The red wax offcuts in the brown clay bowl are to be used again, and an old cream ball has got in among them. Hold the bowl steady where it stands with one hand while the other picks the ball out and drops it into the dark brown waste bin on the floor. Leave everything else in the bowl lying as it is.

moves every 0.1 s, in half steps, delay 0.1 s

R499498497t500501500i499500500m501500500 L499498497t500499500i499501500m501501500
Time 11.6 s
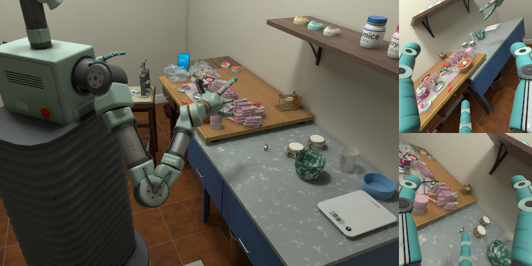C531 R522634545550507586586500449142t500418647i571541647m429541647e463667443 L404640629594507466466497406142t500582647i571459647m429459647e291619612

R502500508500502500500t500509500i492496500m508496500 L505492498510502498500t500491500i492505500m508505500
R509502525500508500500t500512500i490494500m510494500 L516486500522504496500t500488500i490506500m510506500
R518506546500514500500t500511500i491494500m509494500 L529476502540506494500t500489500i490506500m510506500
R525506563499518502500t500508499i491495499m509495499 L539472503551508493500t500492500i491505500m510505500
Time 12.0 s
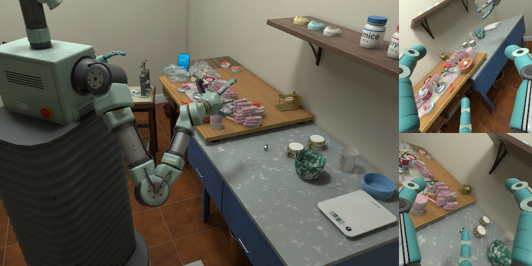C531 R524635548553507584585500447125t500429647i561535647m439535647e463671449 L406639629593509465465506407125t500571647i561465647m439465647e292618613

R527506576499522502500t500506500i491495500m509495500 L546466502559508491500t500494500i490505500m510505500
R526502582498524504500t500505500i491495500m509495500 L547466500562510490500t500495500i490505500m510505500
R524500586495528504500t500506500i490494500m510494500 L548464499563512488500t500495500i490505500m509506500
R524496587495530504500t500507500i490494500m510494500 L548464499562512490500t500493500i490506500m510506500
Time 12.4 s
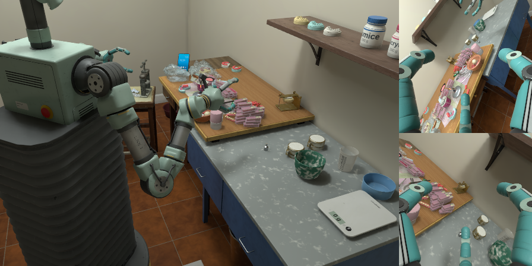C531 R529636561564509577577501436104t500437647i551529647m449529647e464679472 L414635629592517465461538416104t500564647i550471647m450471647e298615616

R520490590493532505500t500508500i490494500m510494500 L549462497562512490500t500492500i490506500m510506500
R519486592492532507500t500508500i490494500m510494500 L549464497562512490500t500491500i490506500m510506500
R513478591490532510500t500508500i491495500m509495500e480484694 L550464495562514490500t500492500i490506500m510506500
R509472589488534514500t500508500i496498500m504498500e478468690 L552464496564514491500t500492500i490506500m510506500
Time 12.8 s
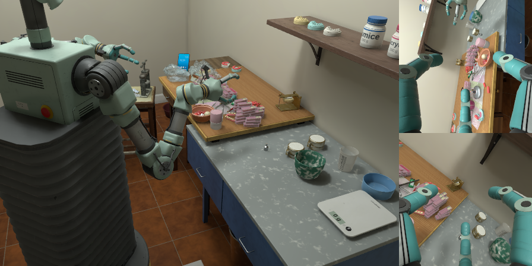C531 R532635576576514564564500423080t500446647i539523647m461523647e461681503 L422629630591524465459567438079t500554647i539477647m461478647e305610619

R501466587487534516500t500508500i496498500m504498500 L552464496564516491500t500492500i490506500m511506500
R498460585485536519500t500506500i499499500m501499500 L553464494564516491500t500489500i489506500m511506500
R491452581484534521500t500506499i490494498m510494498 L553464494562516490500t500488500i490506500m510506500
R484444576482534525500t500503500i499499500m501499500 L554462493562516490500t500488500i495503500m505503500
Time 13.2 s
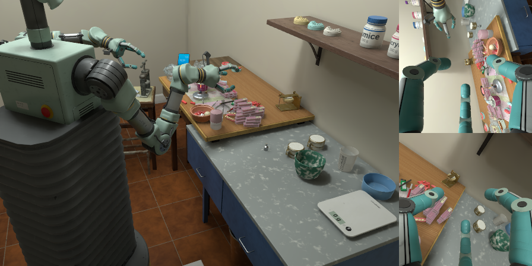C531 R533630590584527546548499412068t500455647i535520647m465520647e456671533 L431624629589532467458585469053t500542647i527484647m473485647e313604622

R479438568481532526500t500504499i495497499m505497499e470388658 L554462493561518492500t500487500i496503500m504502500
R474434561482532529500t500503501i504502501m496502501e470376645 L554460493561518492500t500493499i498501499m502501499
R471430555483530532500t500502500e471366630 L555462491563518493500t500493498i489506496m511506496
R467426548484528534500e469354617 L558462490563518493500t500496500i499501500m501501500
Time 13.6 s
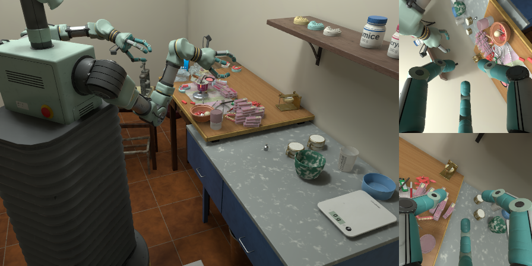C531 R529621600586544527532496405064t500459647i534519647m466520647e450653558 L439619629587539470461592505038t500530646i522487646m478487646e321598623

R464424542486526538500e469346604 L558462490562520495500t500494499i494504498m506504498
R461424536485522540500 L558462490561520496500t500488497i489507495m511506495
R459424530487520541500 L558462488561522496500t500499500i500499500m500499500
R457424525489518542500 L560460489561522496500i506496502m494496502
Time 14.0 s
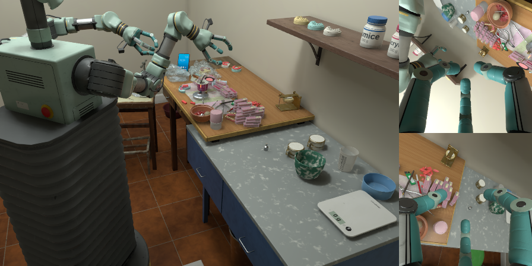C531 R523610606576564511520493402066t500459646i536520647m464520647e444628573 L449613628585546475466585540017t500521644i513493643m487492643e331590623

R456422519492516541500 L561460487561522496500
R455424517493514542500 L561460487560522498500i506497502
R455426512493510542500 L561460487560522498500
R457430509494508540500 L561460487559522500500
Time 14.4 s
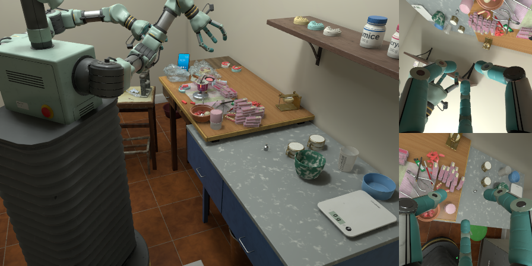C531 R516598609560580502513492401066t500459646i536520647m464520647e441601579 L459607627583553481474566570035t500526646i522487646m478487646e342582621

R461438504496506537500 L558462488554520501500
R466448500497504530500 L551468489548518503500
R476462498499502522500 L537476490535514503500
R485478499 L520484492
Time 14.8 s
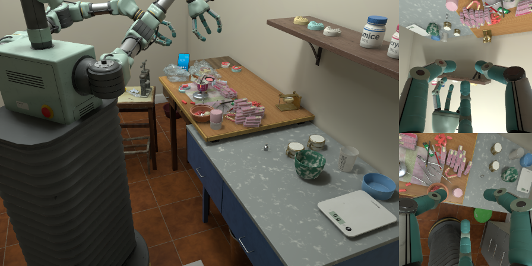C531 R510590610544590498512492401066t500459646i536520647m464520647e440582579 L468602626580558488482543588035t500526646i522487646m478487646e352575618

hold
R496496498
hold
hold
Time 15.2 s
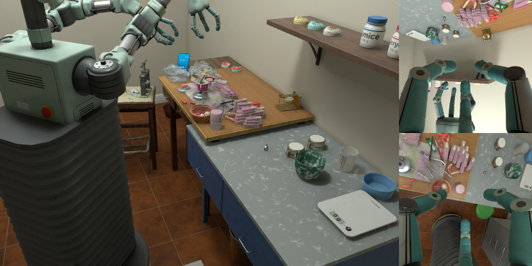C531 R509589610542591498512493401066t500459646i536520647m464520647e441580578 L469602626580559488483540590035t500526646i522487646m478487646e353574617

hold
hold
R498496495 L497496496
L496496495
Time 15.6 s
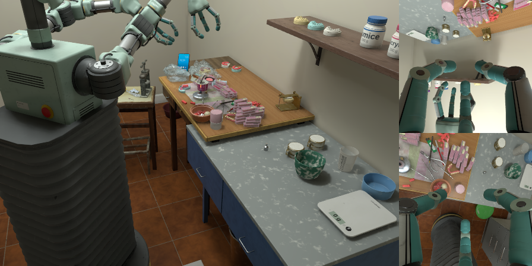C531 R509589610542591498512493401066t500459646i536520647m464520647e440580578 L469602626580559488483540590035t500526646i522487646m478487646e353574617

R498496495
R498496495 L497496496
hold
hold
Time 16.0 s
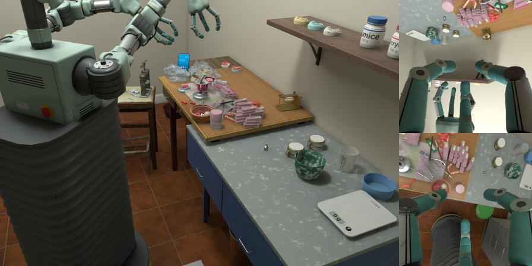C531 R509589610542591498512493401066t500459646i536520647m464520647e440580578 L468601626580559489483541590035t500526646i522487646m478487646e353574617

hold
Rt500511501m509495500
Rt500511501
Rt500509500
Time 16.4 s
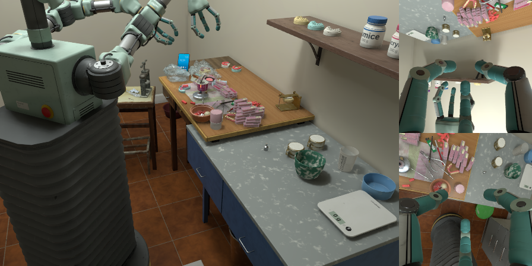C531 R509589610542591498512493401057t500466647i536520647m470517647e440580578 L469601626580559488483541590035t500526646i522487646m478487646e353574617

hold
hold
hold
Rm501500500
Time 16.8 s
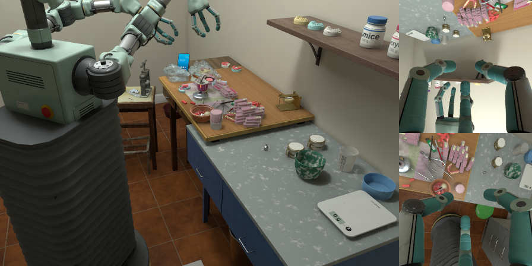C531 R509589610542591498512493401052t500469647i536520647m473515647e440580578 L469601626580559488483541590035t500526646i522487646m478487646e353574617

hold
hold
R497500496 L497498496
R497506496e505508498 L497504496e504514500
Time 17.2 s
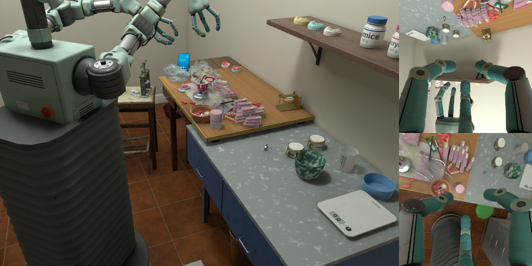C531 R509589610542591498512493401052t500469647i536520647m474515647e440580578 L469601626580559488483541590035t500526646i522487646m478487646e353574617

R497514496e505516498 L497514496e504524500
R499524497e507526499 L499526497e506536501
R499534497e507536499 L499536497e506544501
R499544497e506546501 L499544497e504550500
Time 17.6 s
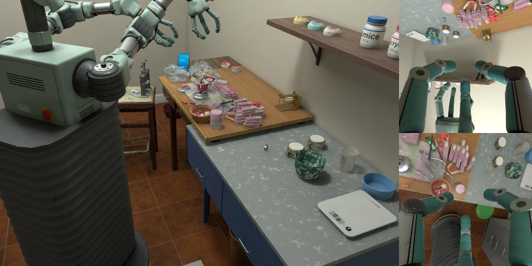C531 R509592610542591498512493401052t500469647i536520647m474515647e440584578 L469605626580559488483541590035t500526646i522487646m478487646e353578618

R499556497e504556500 L497554496e504558500
R499558497e504560500 L497558496e504562500
R499556497e504558500 L497556496e504564500
R497552496e505554498 L499552497e504560500
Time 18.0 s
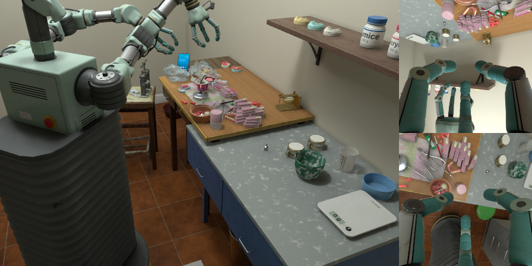C531 R509602610542591498512493401052t500469647i536520647m474515647e440593578 L468615625580559488483541590035t500526646i522487646m478487646e353586618

R497550496e505552498 L499550497e504560500
R497550496e505552498 L499550497e505558498
R499550497e507554499 L499550497e505560498
R499550497e507552499 L499550497e504558500
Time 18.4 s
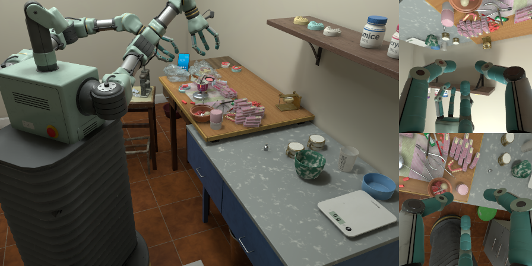C531 R509611610542591498512493401052t500469647i536520647m474515647e440602579 L469623625580559488483541590035t500526646i522487646m478487646e353595618

R499548497e505550498 L499548497e504556500
R499548497e505548498 L497546496e504556500
R499550497e505552498 L497550496e504560500
R499550497e505554498 L497550496e504560500
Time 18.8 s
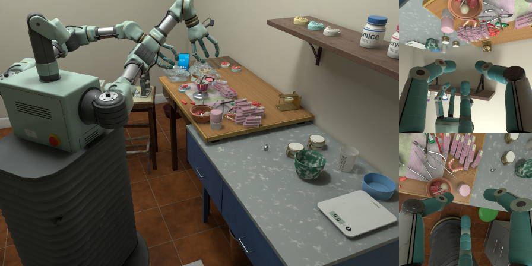C531 R509619610542591498512493401052t500469647i536520647m474515647e440610578 L469632625580559488483541590035t500526646i522487646m478487646e353604618

R499550497e505554498 L499550497e504558500
R499546497e505550498 L499546497e504556500
R499546497e505548498 L499546497e504554500
R497542496e505546498 L499544497e504552500
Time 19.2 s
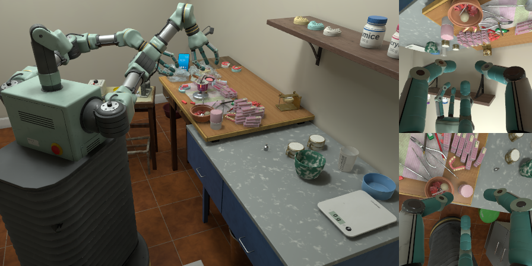C531 R509627610542591498512493401052t500469647i536520647m474515647e440618579 L469640625580559489483541590035t500526646i522487646m478487646e353612618

R497544496e505548498 L499546497e504552500
R496542498e505546498 L499542497e504552500
R499546497e505546498 L497544496e504552500
R499546497e505546498 L497544496e504554500
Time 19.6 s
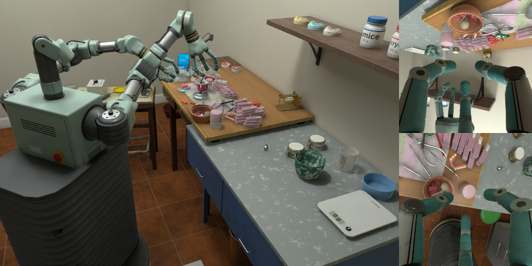C531 R509635610542591498512493401052t500469647i536520647m474515647e440626579 L469648625580559488483541590035t500526646i522487646m478487646e353620618

R499550497e505552498 L497550496e504556500
R498548499e505552498 L499548497e504558500
R498546499e505550498 L498546499e504556500
R499546497e505548498 L498546499e504556500
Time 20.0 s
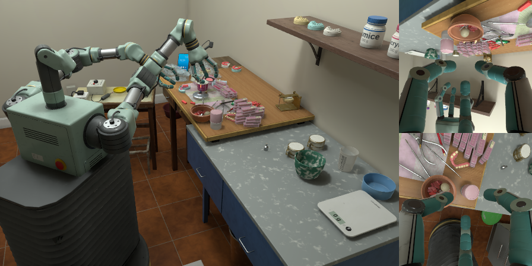C531 R509643610542591498512493401052t500469647i536520647m474515647e440634579 L469656625580559489483541590035t500526646i522487646m478487646e353628618

R499548497e505550498 L499548497e504556500
R499548497e505550498 L499548497e504556500
R499548497e504550500 L499548497e504554500
R499544497e504546500 L499544497e504552500
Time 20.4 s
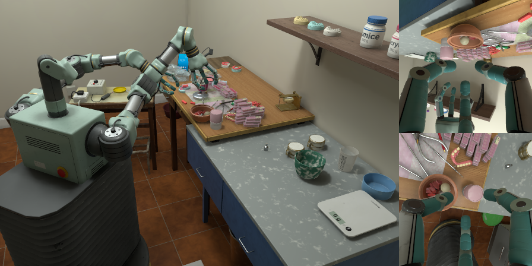C531 R509651610542591498512493401052t500469647i536520647m474515647e440642578 L469664625580559488483541590035t500526646i522487646m478487646e353636618

R499540497e505544498 L499540497e504548500
R499540497e505542498 L499540497e503548499
R499540497e505544498 L499540497e503550499
R499540497e505542498 L498540499e503550499
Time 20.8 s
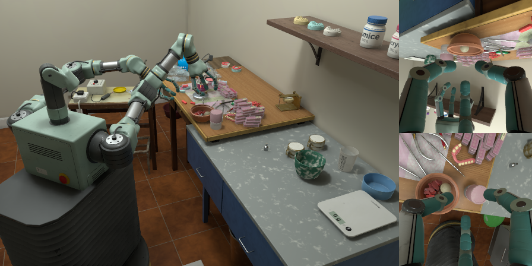C531 R509659610542591498512493401052t500469647i536520647m474515647e440649578 L469671625580559488483541590035t500526646i522487646m478487646e353643618

R498532499e506536497 L498532499e504546497
R499524497e506528497 L498524499e504536497
Re506516497 Le504524497
hold
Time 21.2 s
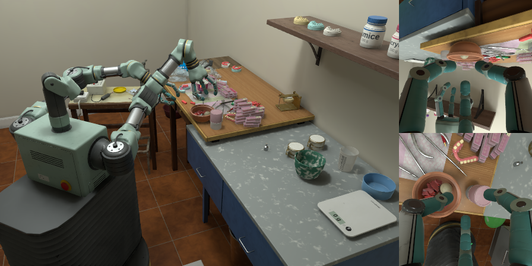C531 R509663610542591498512493401052t500469647i536520647m474515647e441654578 L469676625580559488483541590035t500526646i522487646m478487646e353649617

hold
hold
R498500499 L499500497
hold
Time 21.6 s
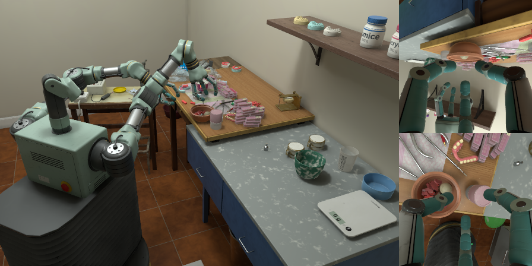C531 R509663610542591498512493401052t500469647i536520647m474515647e441654578 L469676625580559489483541590035t500526646i522487646m478487646e353649617

hold
L523518492
L548536487
L568552482
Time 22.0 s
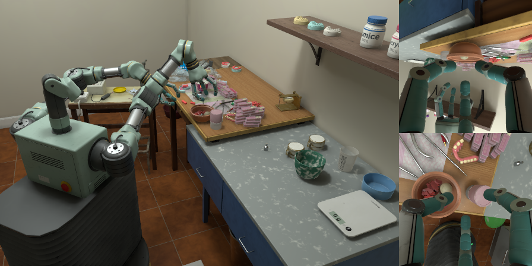C531 R509663610542591498512493401052t500469647i536520647m474515647e441654578 L471678625580559488483541590035t500526646i522487646m478487646e356650617

L575554483
R499498497 L568550484
L559544486
L547536489
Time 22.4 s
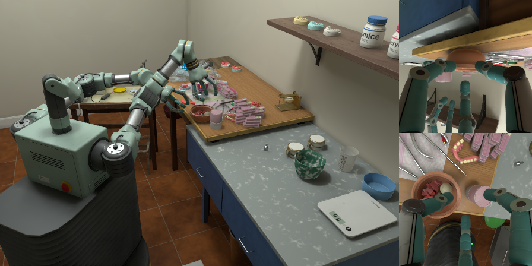C531 R509664610542591498512493401052t500469647i536520647m474515647e440655578 L483687623580559488483541590035t500526646i522487646m478487646e367656614

L536526492
L522516493
hold
hold
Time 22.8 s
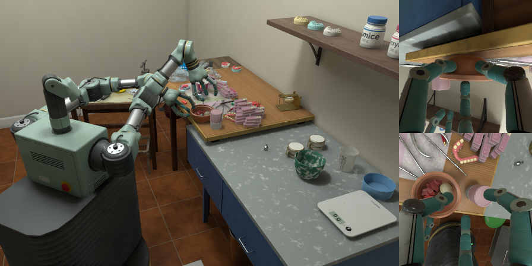C531 R509664610542591498512493401052t500469647i536520647m474515647e440655578 L488691622580559488483541590035t500526646i522487646m478487646e372659612

L498498499
hold
hold
R498508504500502500500 L496498498501498498500t500496500i496502500m503502500
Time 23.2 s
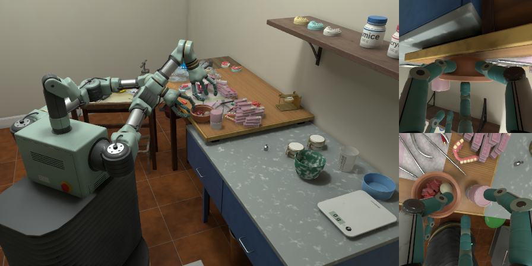C531 R509664610542591498512493401052t500469647i536520647m474515647e440655578 L488691622580559488483541590035t500526646i522487646m478487646e373659611

R497518510502504501500 L496500498
R497530519504506502500 Lt500496500i496502500m503502500
R495534522504508502500 Lt500496500i496502500m503502500
R496538525504508502500 Lt500496500i496502500m503502500
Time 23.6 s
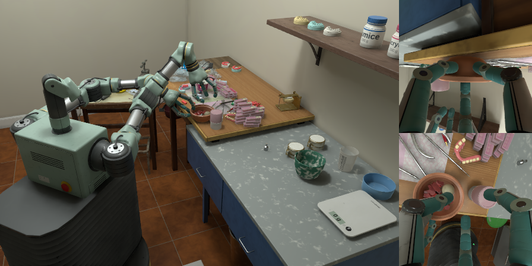C531 R509668612541591498509494401052t500469647i536520647m474515647e440657578 L488691622580558489483540590027t500521646i518489646m481489646e372659612

R496538525504508500500 Lt500496500i496502500m503502500
R497538523504508500500 Lt500496500i496503500m503502500
R496534520504508500500 Lt500496500i496503500m504502500
R498528517504506502500 Lt500496500i496503500m504502500
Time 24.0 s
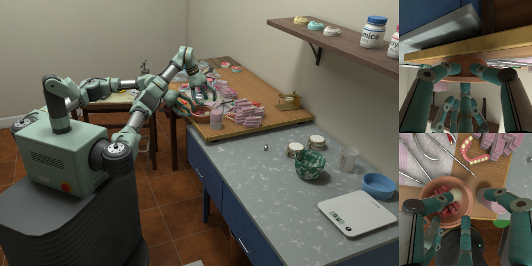C531 R508674616541591498505496400052t500469647i536520647m474515647e440660579 L488691622580558489483540590017t500516646i514492647m485491646e372659612

R497524514504506502500 Lt500496500i499500500m504502500
R498516508 Lt500496501m499500500
R498508504 Lt500496500i500499499
Lt500500499i498501499m502501499
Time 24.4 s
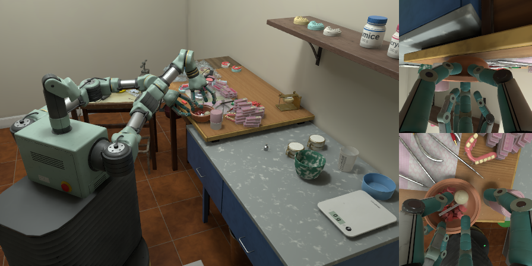C531 R508678618540592498502497400052t500469647i536520647m474515647e441661579 L488691622580559489483540590014t500512647i514492647m485491647e372659612

Lt500498498i494503497m506504497
Li495503498
hold
hold
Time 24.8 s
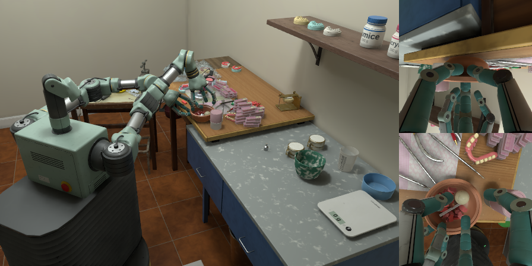C531 R508678619540592498502497400052t500469647i536520647m474515647e441661579 L488691622580559489483540590011t500511646i511495645m486492646e372659612

hold
R498496499 Li498500500
hold
hold
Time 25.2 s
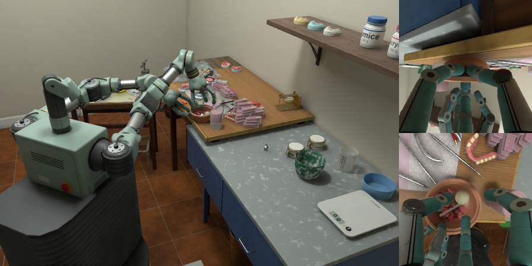C531 R508678619540592498502497400052t500469647i536520647m474515647e441661579 L488691622580559489483540590010t500511646i511495646m486492646e372659612

Li498499499m505503498
hold
hold
R504514493496494500500
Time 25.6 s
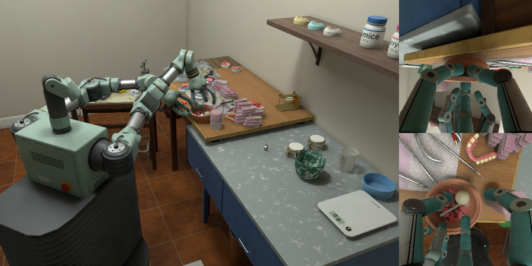C531 R508678619540592498502497400052t500469647i536520647m474515647e441661579 L488691622580559489483540590010t500511645i511495645m486492647e372659612

R510532490493490501500
R514546487491488500500
R514546487494490499500
R510542490
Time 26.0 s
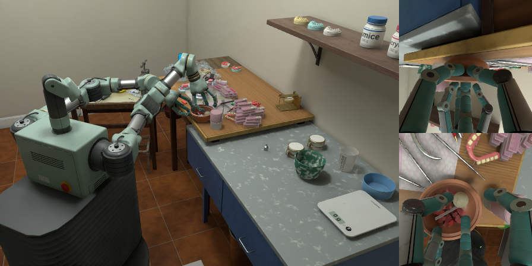C531 R510684617540592497508494400052t500469647i536520647m474515647e441666579 L488691622580559489482540590010t500511645i511495645m486492647e372659612

R507538495
R504530497
R504524497
R502514496 Li498498500m505504497
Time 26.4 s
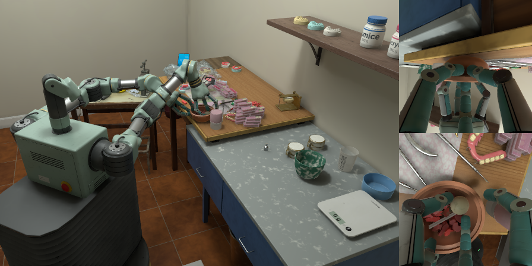C531 R511690617540591497509493401052t500469647i536520647m474515647e441671580 L488691622580559489483540590010t500511645i511495645m486492647e372659612

hold
hold
hold
Rt500510500m508495500
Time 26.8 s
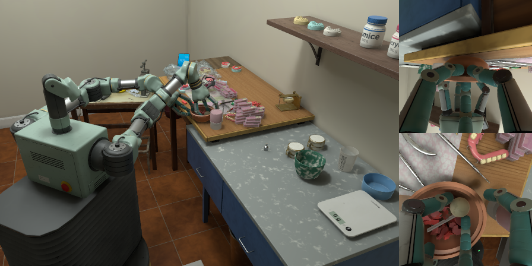C531 R511691617540591497509493401052t500470647i536520647m474515647e441672580 L488691622580559489483540590010t500511645i511495645m486492647e372659612

Rm507495501
Rt500508500m508495500
Rt500506499m509494498
Rt500508498m511491496 Li499498500
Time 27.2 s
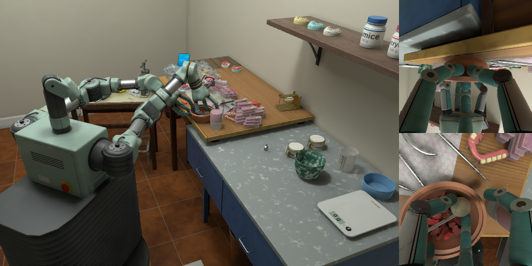C531 R511691617540592497509493401043t500476648i536520647m480514648e441672580 L488691622580559489483540590010t500511645i511495645m486492647e372659612

Rt500510497m512489494
Rt500513496m510488494
Rt500514495m508486494
Rt500515493m507484494
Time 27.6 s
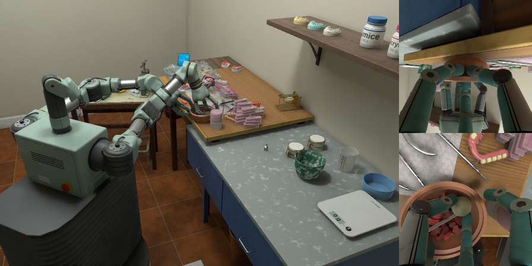C531 R511691617540592497509493401041t500478648i536520647m482514648e441672580 L488691622580559489483540590010t500511645i511495645m486492647e372659612

hold
hold
hold
R496482498
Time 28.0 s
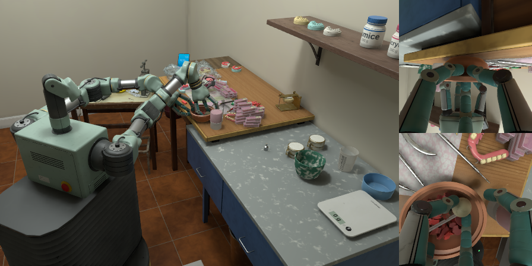C531 R512691617540592497509493401041t500480646i536520647m479514648e441672580 L488691622580559489483540590010t500511645i511495645m486492647e372659612

R492466498
R487444500e510462498
R484432500
R482420500
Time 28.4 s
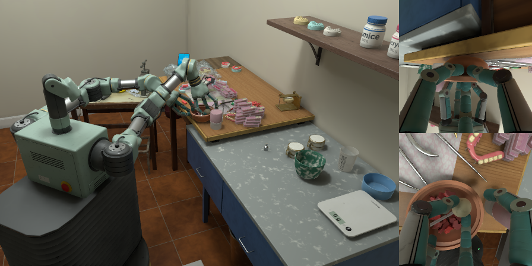C531 R510684617540591497509493401041t500480646i536520647m479513648e441668579 L488691622580559489482540590010t500511645i511495645m486493647e372659612

R482418500
R486438497
hold
R496488498
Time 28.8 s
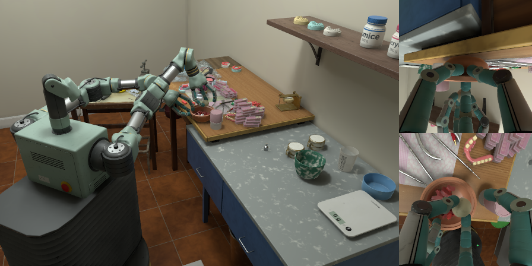C531 R508674617540591497509493401041t500480646i536520647m479513648e441659579 L488691622580559489483540590010t500511645i511495645m486493647e372659612

hold
hold
hold
R498480470495502493500
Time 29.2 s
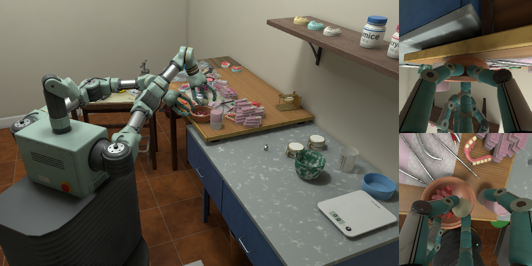C531 R508674617540592497509493401041t500480646i536520647m479513648e442659579 L488691622580559489483540590010t500511645i511495645m486493647e372659612

R501464439489504483500
R501452405479508471500
R500450386473508465500
R496458376467508464500
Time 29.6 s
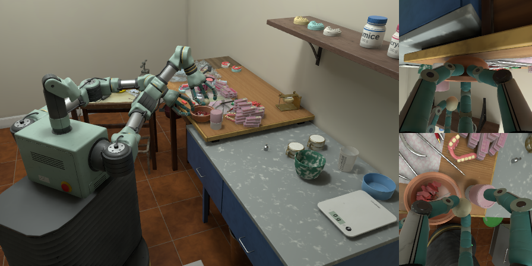C531 R509668605551585488504484401041t500480646i536520647m479513648e437664580 L488691622580559489483540590010t500511645i511495645m486493647e372659612

R494468372464508465500e502596501 Le503508499
R493484369461508468500e519612494
R493498369460506469500
R490512370456506472500
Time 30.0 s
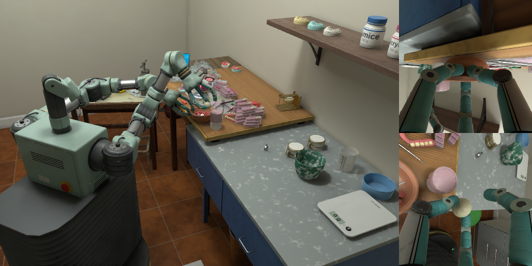C531 R509664584565570471496465406041t500480646i536520647m479513648e438681579 L488691622580559489483540590010t500511645i511495645m486493647e372659612

R490524370455506474500
R488538369453504477500
R490550370454504480500
R489562372453502482500e547654421
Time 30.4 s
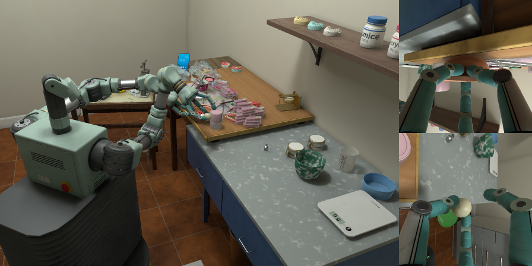C531 R508669563573551455488444418041t500480646i536520647m478513648e447703573 L488691622580559489483540590010t500511645i511495645m486493647e372659612

R490572374455502483500e540656404
R490582379456500485500
R492588384457500486500
R491594391458500489500
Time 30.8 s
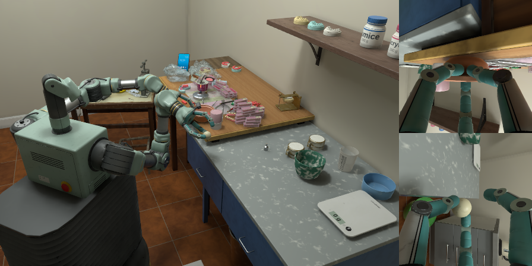C531 R507681543577531445482427434041t500480646i536520647m478513648e453729556 L488691622580559489483540590010t500511645i511495645m486493647e372659612

R492600396462498491500e507636338
R493604403465496493500e490624327
R494606409468496492500e477610318
R495610416470494493500e460594313
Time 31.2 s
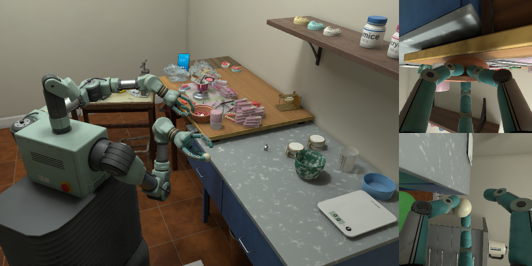C531 R506698526580515442479416450041t500480646i536520647m478513648e453750528 L488691622580559489482540590010t500511645i511495645m486493647e372659612

R496612418472494494500e447576311
R498616424472492497500e436558309
R498620427474492497500e433538312
R500626432477490497500e432520321
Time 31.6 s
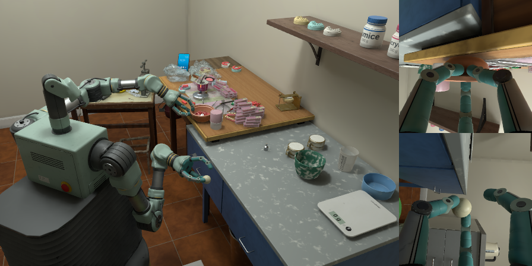C531 R506716514583503444478410463041t500480646i536520647m478513648e444761497 L488691622580559489482540590010t500511645i511495645m486493647e372659612

R503628436479488498500e438504333
R504632441480486499500e443492352
R508632447482484500500e453482371
R508636455484484500500e465478393
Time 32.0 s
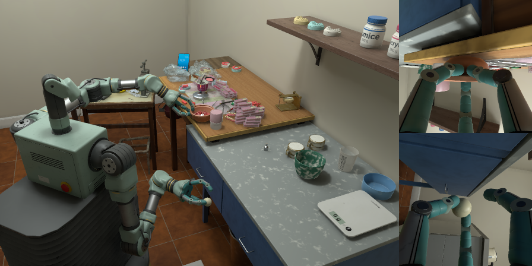C531 R508738504586495450478406472041t500480646i536520647m478513648e435761470 L488691622580559489482540590010t500511645i511495645m486493647e372660612

R512636461485482503500e479476412
R516638470486480504500e491480432
R522638480488476505500e505482448
R529636493492474507500e520488467
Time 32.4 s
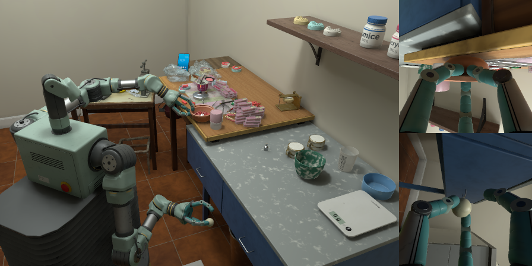C531 R510760499591492460482404478041t500480646i536520647m478513648e433757457 L488691622580559489482540590010t500511645i511495645m486493647e372660612

R535634503494472508500e532490483
R541630517497470510500e544496499
R549624531498468512500e555498511
R558612549501468514500e566500524
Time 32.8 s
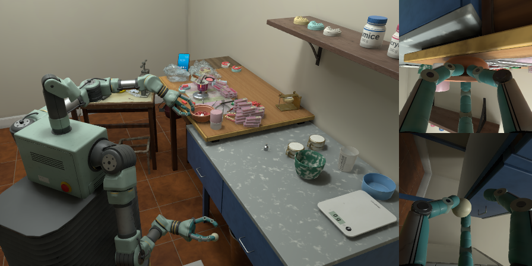C531 R517782502597495476489403479041t500480646i536520647m478513648e439756456 L488691622580559489482540590010t500511645i511495645m486493647e372660612

R564598564504468518500
R569584578506468519500
R575570588508468520500
R580554597508470520500
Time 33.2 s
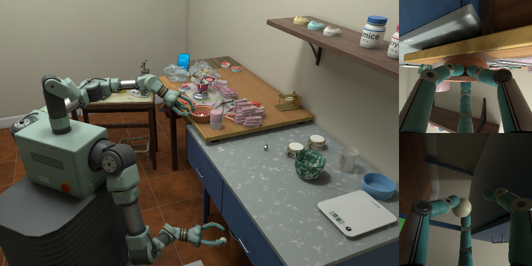C531 R528798514600504493502403476041t500480646i536520647m478513648e450756463 L488691622580559489482540590010t500511645i511495645m486493647e372660612

R583542603508472520500e584488563
R583528608508474520500e584484568
R584518611508476520500e581482573
R581508611508480520500e573480575
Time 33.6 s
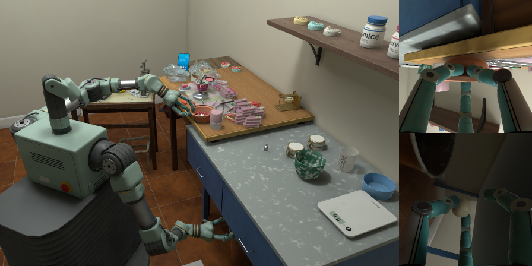C531 R542805532599514509516405474041t500480646i536520647m478513648e463754474 L488691622580559489482540590010t500511645i511495645m486493647e372660612

R579504610508482520500
R572498602508484518500 Li499499500m506504497
R565494587506486514500
R543492559
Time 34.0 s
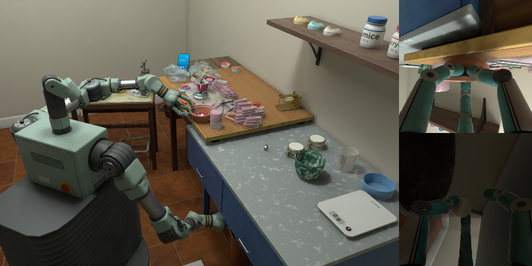C531 R554806549596523518528408472041t500480646i536520647m478513648e473751487 L488691622580559489482540590010t500511645i511495645m486493646e372660612

R522494530502494505500
hold
hold
hold
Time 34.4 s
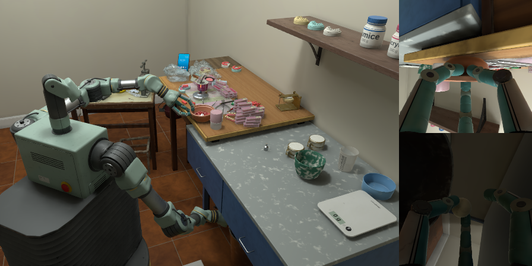C531 R557806553594525521531409472041t500480646i536520647m478513648e475750490 L488691622580559489482540590010t500511645i511495645m486493646e372660612

Rt500488500m491505500
Rt500489499
Rt500491498
Rt500487500m491506500
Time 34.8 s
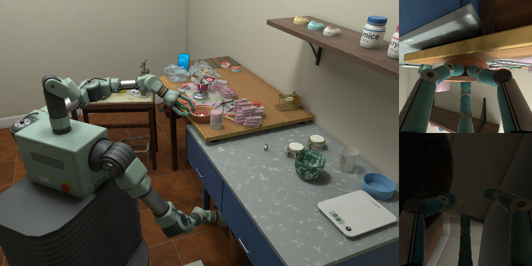C531 R557806553594526521531409472053t500470645i536520647m471517648e475750490 L488691622580559489482540590010t500511645i511495645m486493646e372660612

Rt500487501m493504499
Rt500490502m495503499
Rm498501499
hold
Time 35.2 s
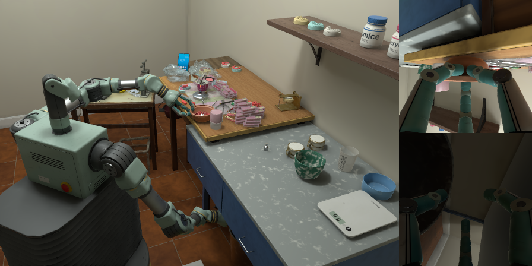C531 R557806553594526521531409472066t500458647i536520647m465521647e475750490 L488691622580559489482540590010t500511645i511495645m486493646e372660612

Rm500500499
hold
hold
hold
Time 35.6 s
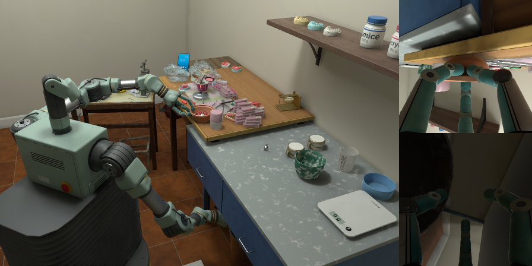C531 R557806553594526521531409472066t500458647i536520647m465521647e475750490 L488691622580559489482540590010t500511645i511495645m486493646e372660612

hold
R497496501
hold
hold
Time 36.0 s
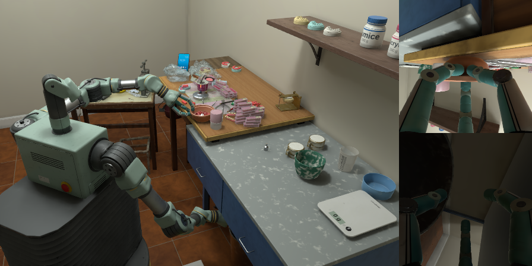C531 R556806553594526521531409472066t500458647i536520647m465521647e475750490 L488691622580559489482540590010t500511645i511495645m486493646e372660612

R488496484499504497500t500492500i507504500m492504500 Li499500501m503502499
R477496467498506495500t500489500i510506500m489506500 Lt500499500i499500500m501500500
R464496449498508492500t500490500 Lt500502500i501499500m499499500
R459496442497508489500 Lt500504500i503498499m498499499
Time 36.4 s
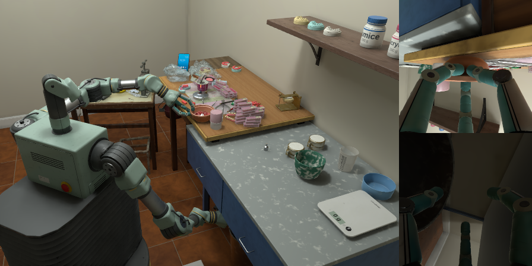C531 R554806549595524518528408472085t500449647i543525647m456525647e473751486 L488691622580559489483540590010t500511645i511495646m485492647e372660612

R453494436497510489500m498501500e470512454 Lt500505500i504497500m496498499
R449494434495510488500 Lt500510501i508495501m493496500
R448492431495512488500 Lt500517501i515491501m485492500
R448490431495512488500 L496496500t500523501i521487501m481489500
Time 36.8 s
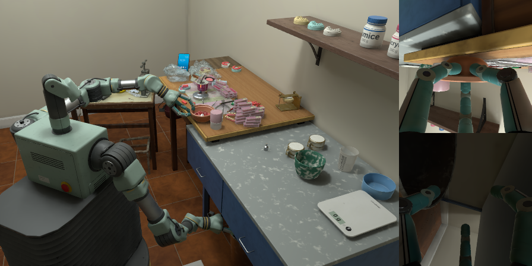C531 R546805539597519513522406473089t500447647i545526647m454526647e467753478 L488691622580559489483540590029t500522646i518490646m479488647e372660612

R448488431495514488500 L484488500t500521500i519489501m484490500
R448486431495514488500 L470478502m490494500
R447482433496514486500 L452462504i506496500
R449478434496514486500 L443452506t500502500
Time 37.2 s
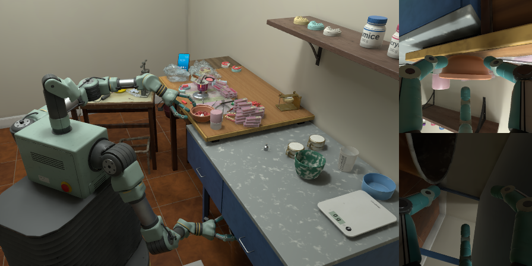C531 R538803527599513505514404474089t500447647i545526647m454526647e460755471 L485689622580558489482540590068t500542646i536480647m463479647e368658613

R450476437495514488500e460506465 L432438509
R454472441495516488500e463504467 L427428509
R458472448497516489500e465502472 L426418510
R463472455498514490500 L430416508
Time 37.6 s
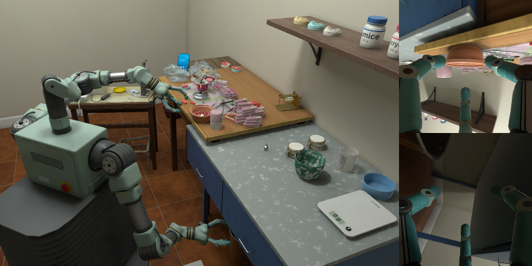C531 R531800517600507496506403476089t500447647i545526647m454526647e453756464 L474679624581558490482540590070t500543646i537479647m463479647e357651616

R467474460498512492500 L437420507
R472476467497510494500 L445430505
R480482478 L462452503
R490488488499504497500
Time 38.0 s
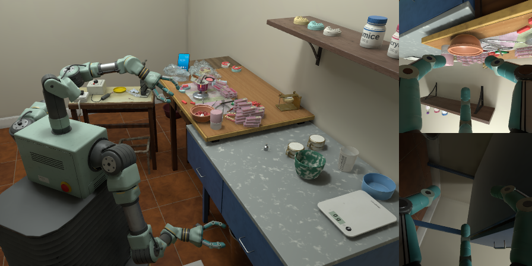C531 R526796511600503491501403477089t500447647i545526647m454526647e449756461 L465667625581558490482540590070t500543646i537478647m463479647e349644617

hold
hold
hold
hold
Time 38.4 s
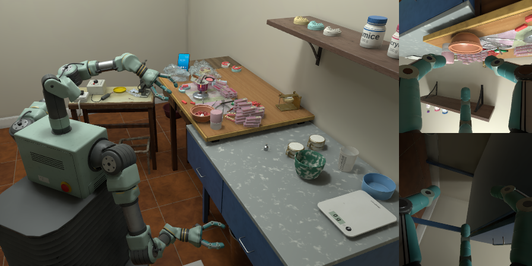C531 R526796511599502490500403477089t500447647i545526647m454526647e448756461 L464666625580558489482540590070t500543646i537478647m463479647e349644617

hold
L497498501
hold
hold
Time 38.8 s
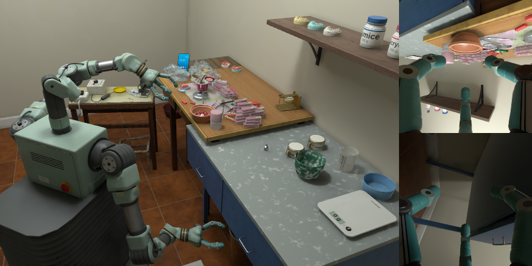C531 R526796511599502490500403477089t500447647i545526647m454526647e448756461 L464666625580558489483540590070t500543646i537478647m463479647e349644617

hold
hold
hold
hold
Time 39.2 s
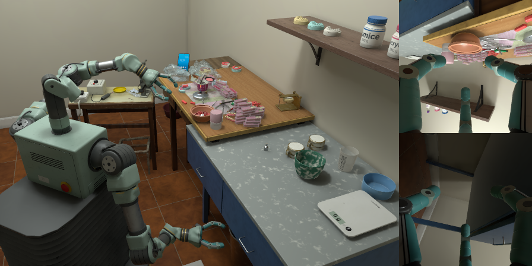C531 R526796511599502490500403477089t500447647i545526647m454526647e448756461 L464666625580558489483540590070t500543646i537478647m463479647e349644617

hold
hold
hold
hold
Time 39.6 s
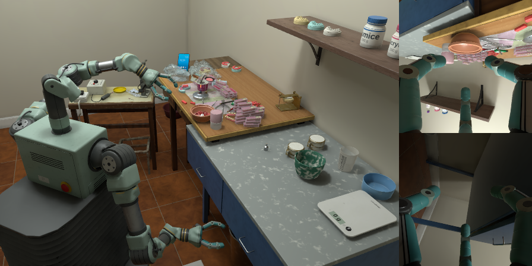C531 R526796511599502490500403477089t500447647i545526647m454526647e448756461 L464666625580558489483540590070t500543646i537478647m463479647e349644617

hold
hold
hold
hold
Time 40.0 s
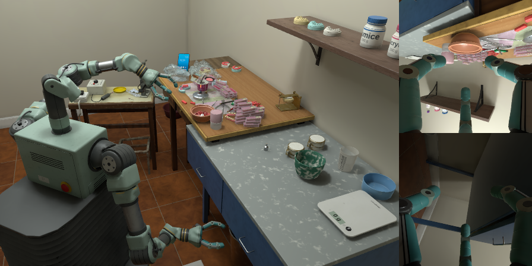C531 R526796511599502490500403477089t500447647i545526647m454526647e448756461 L464666625580558489483540590070t500543646i537478647m463479647e349644617

hold
hold
hold
hold
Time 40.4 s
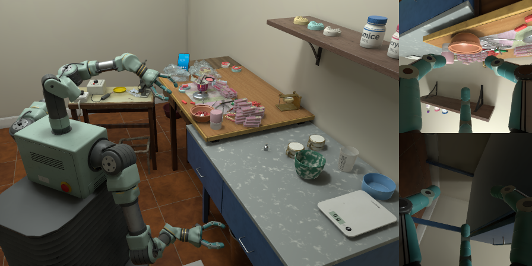C531 R526796511599502490500403477089t500447647i545526647m454526647e448756461 L464666625580558489483540590070t500543646i537478647m463479647e349644617

done
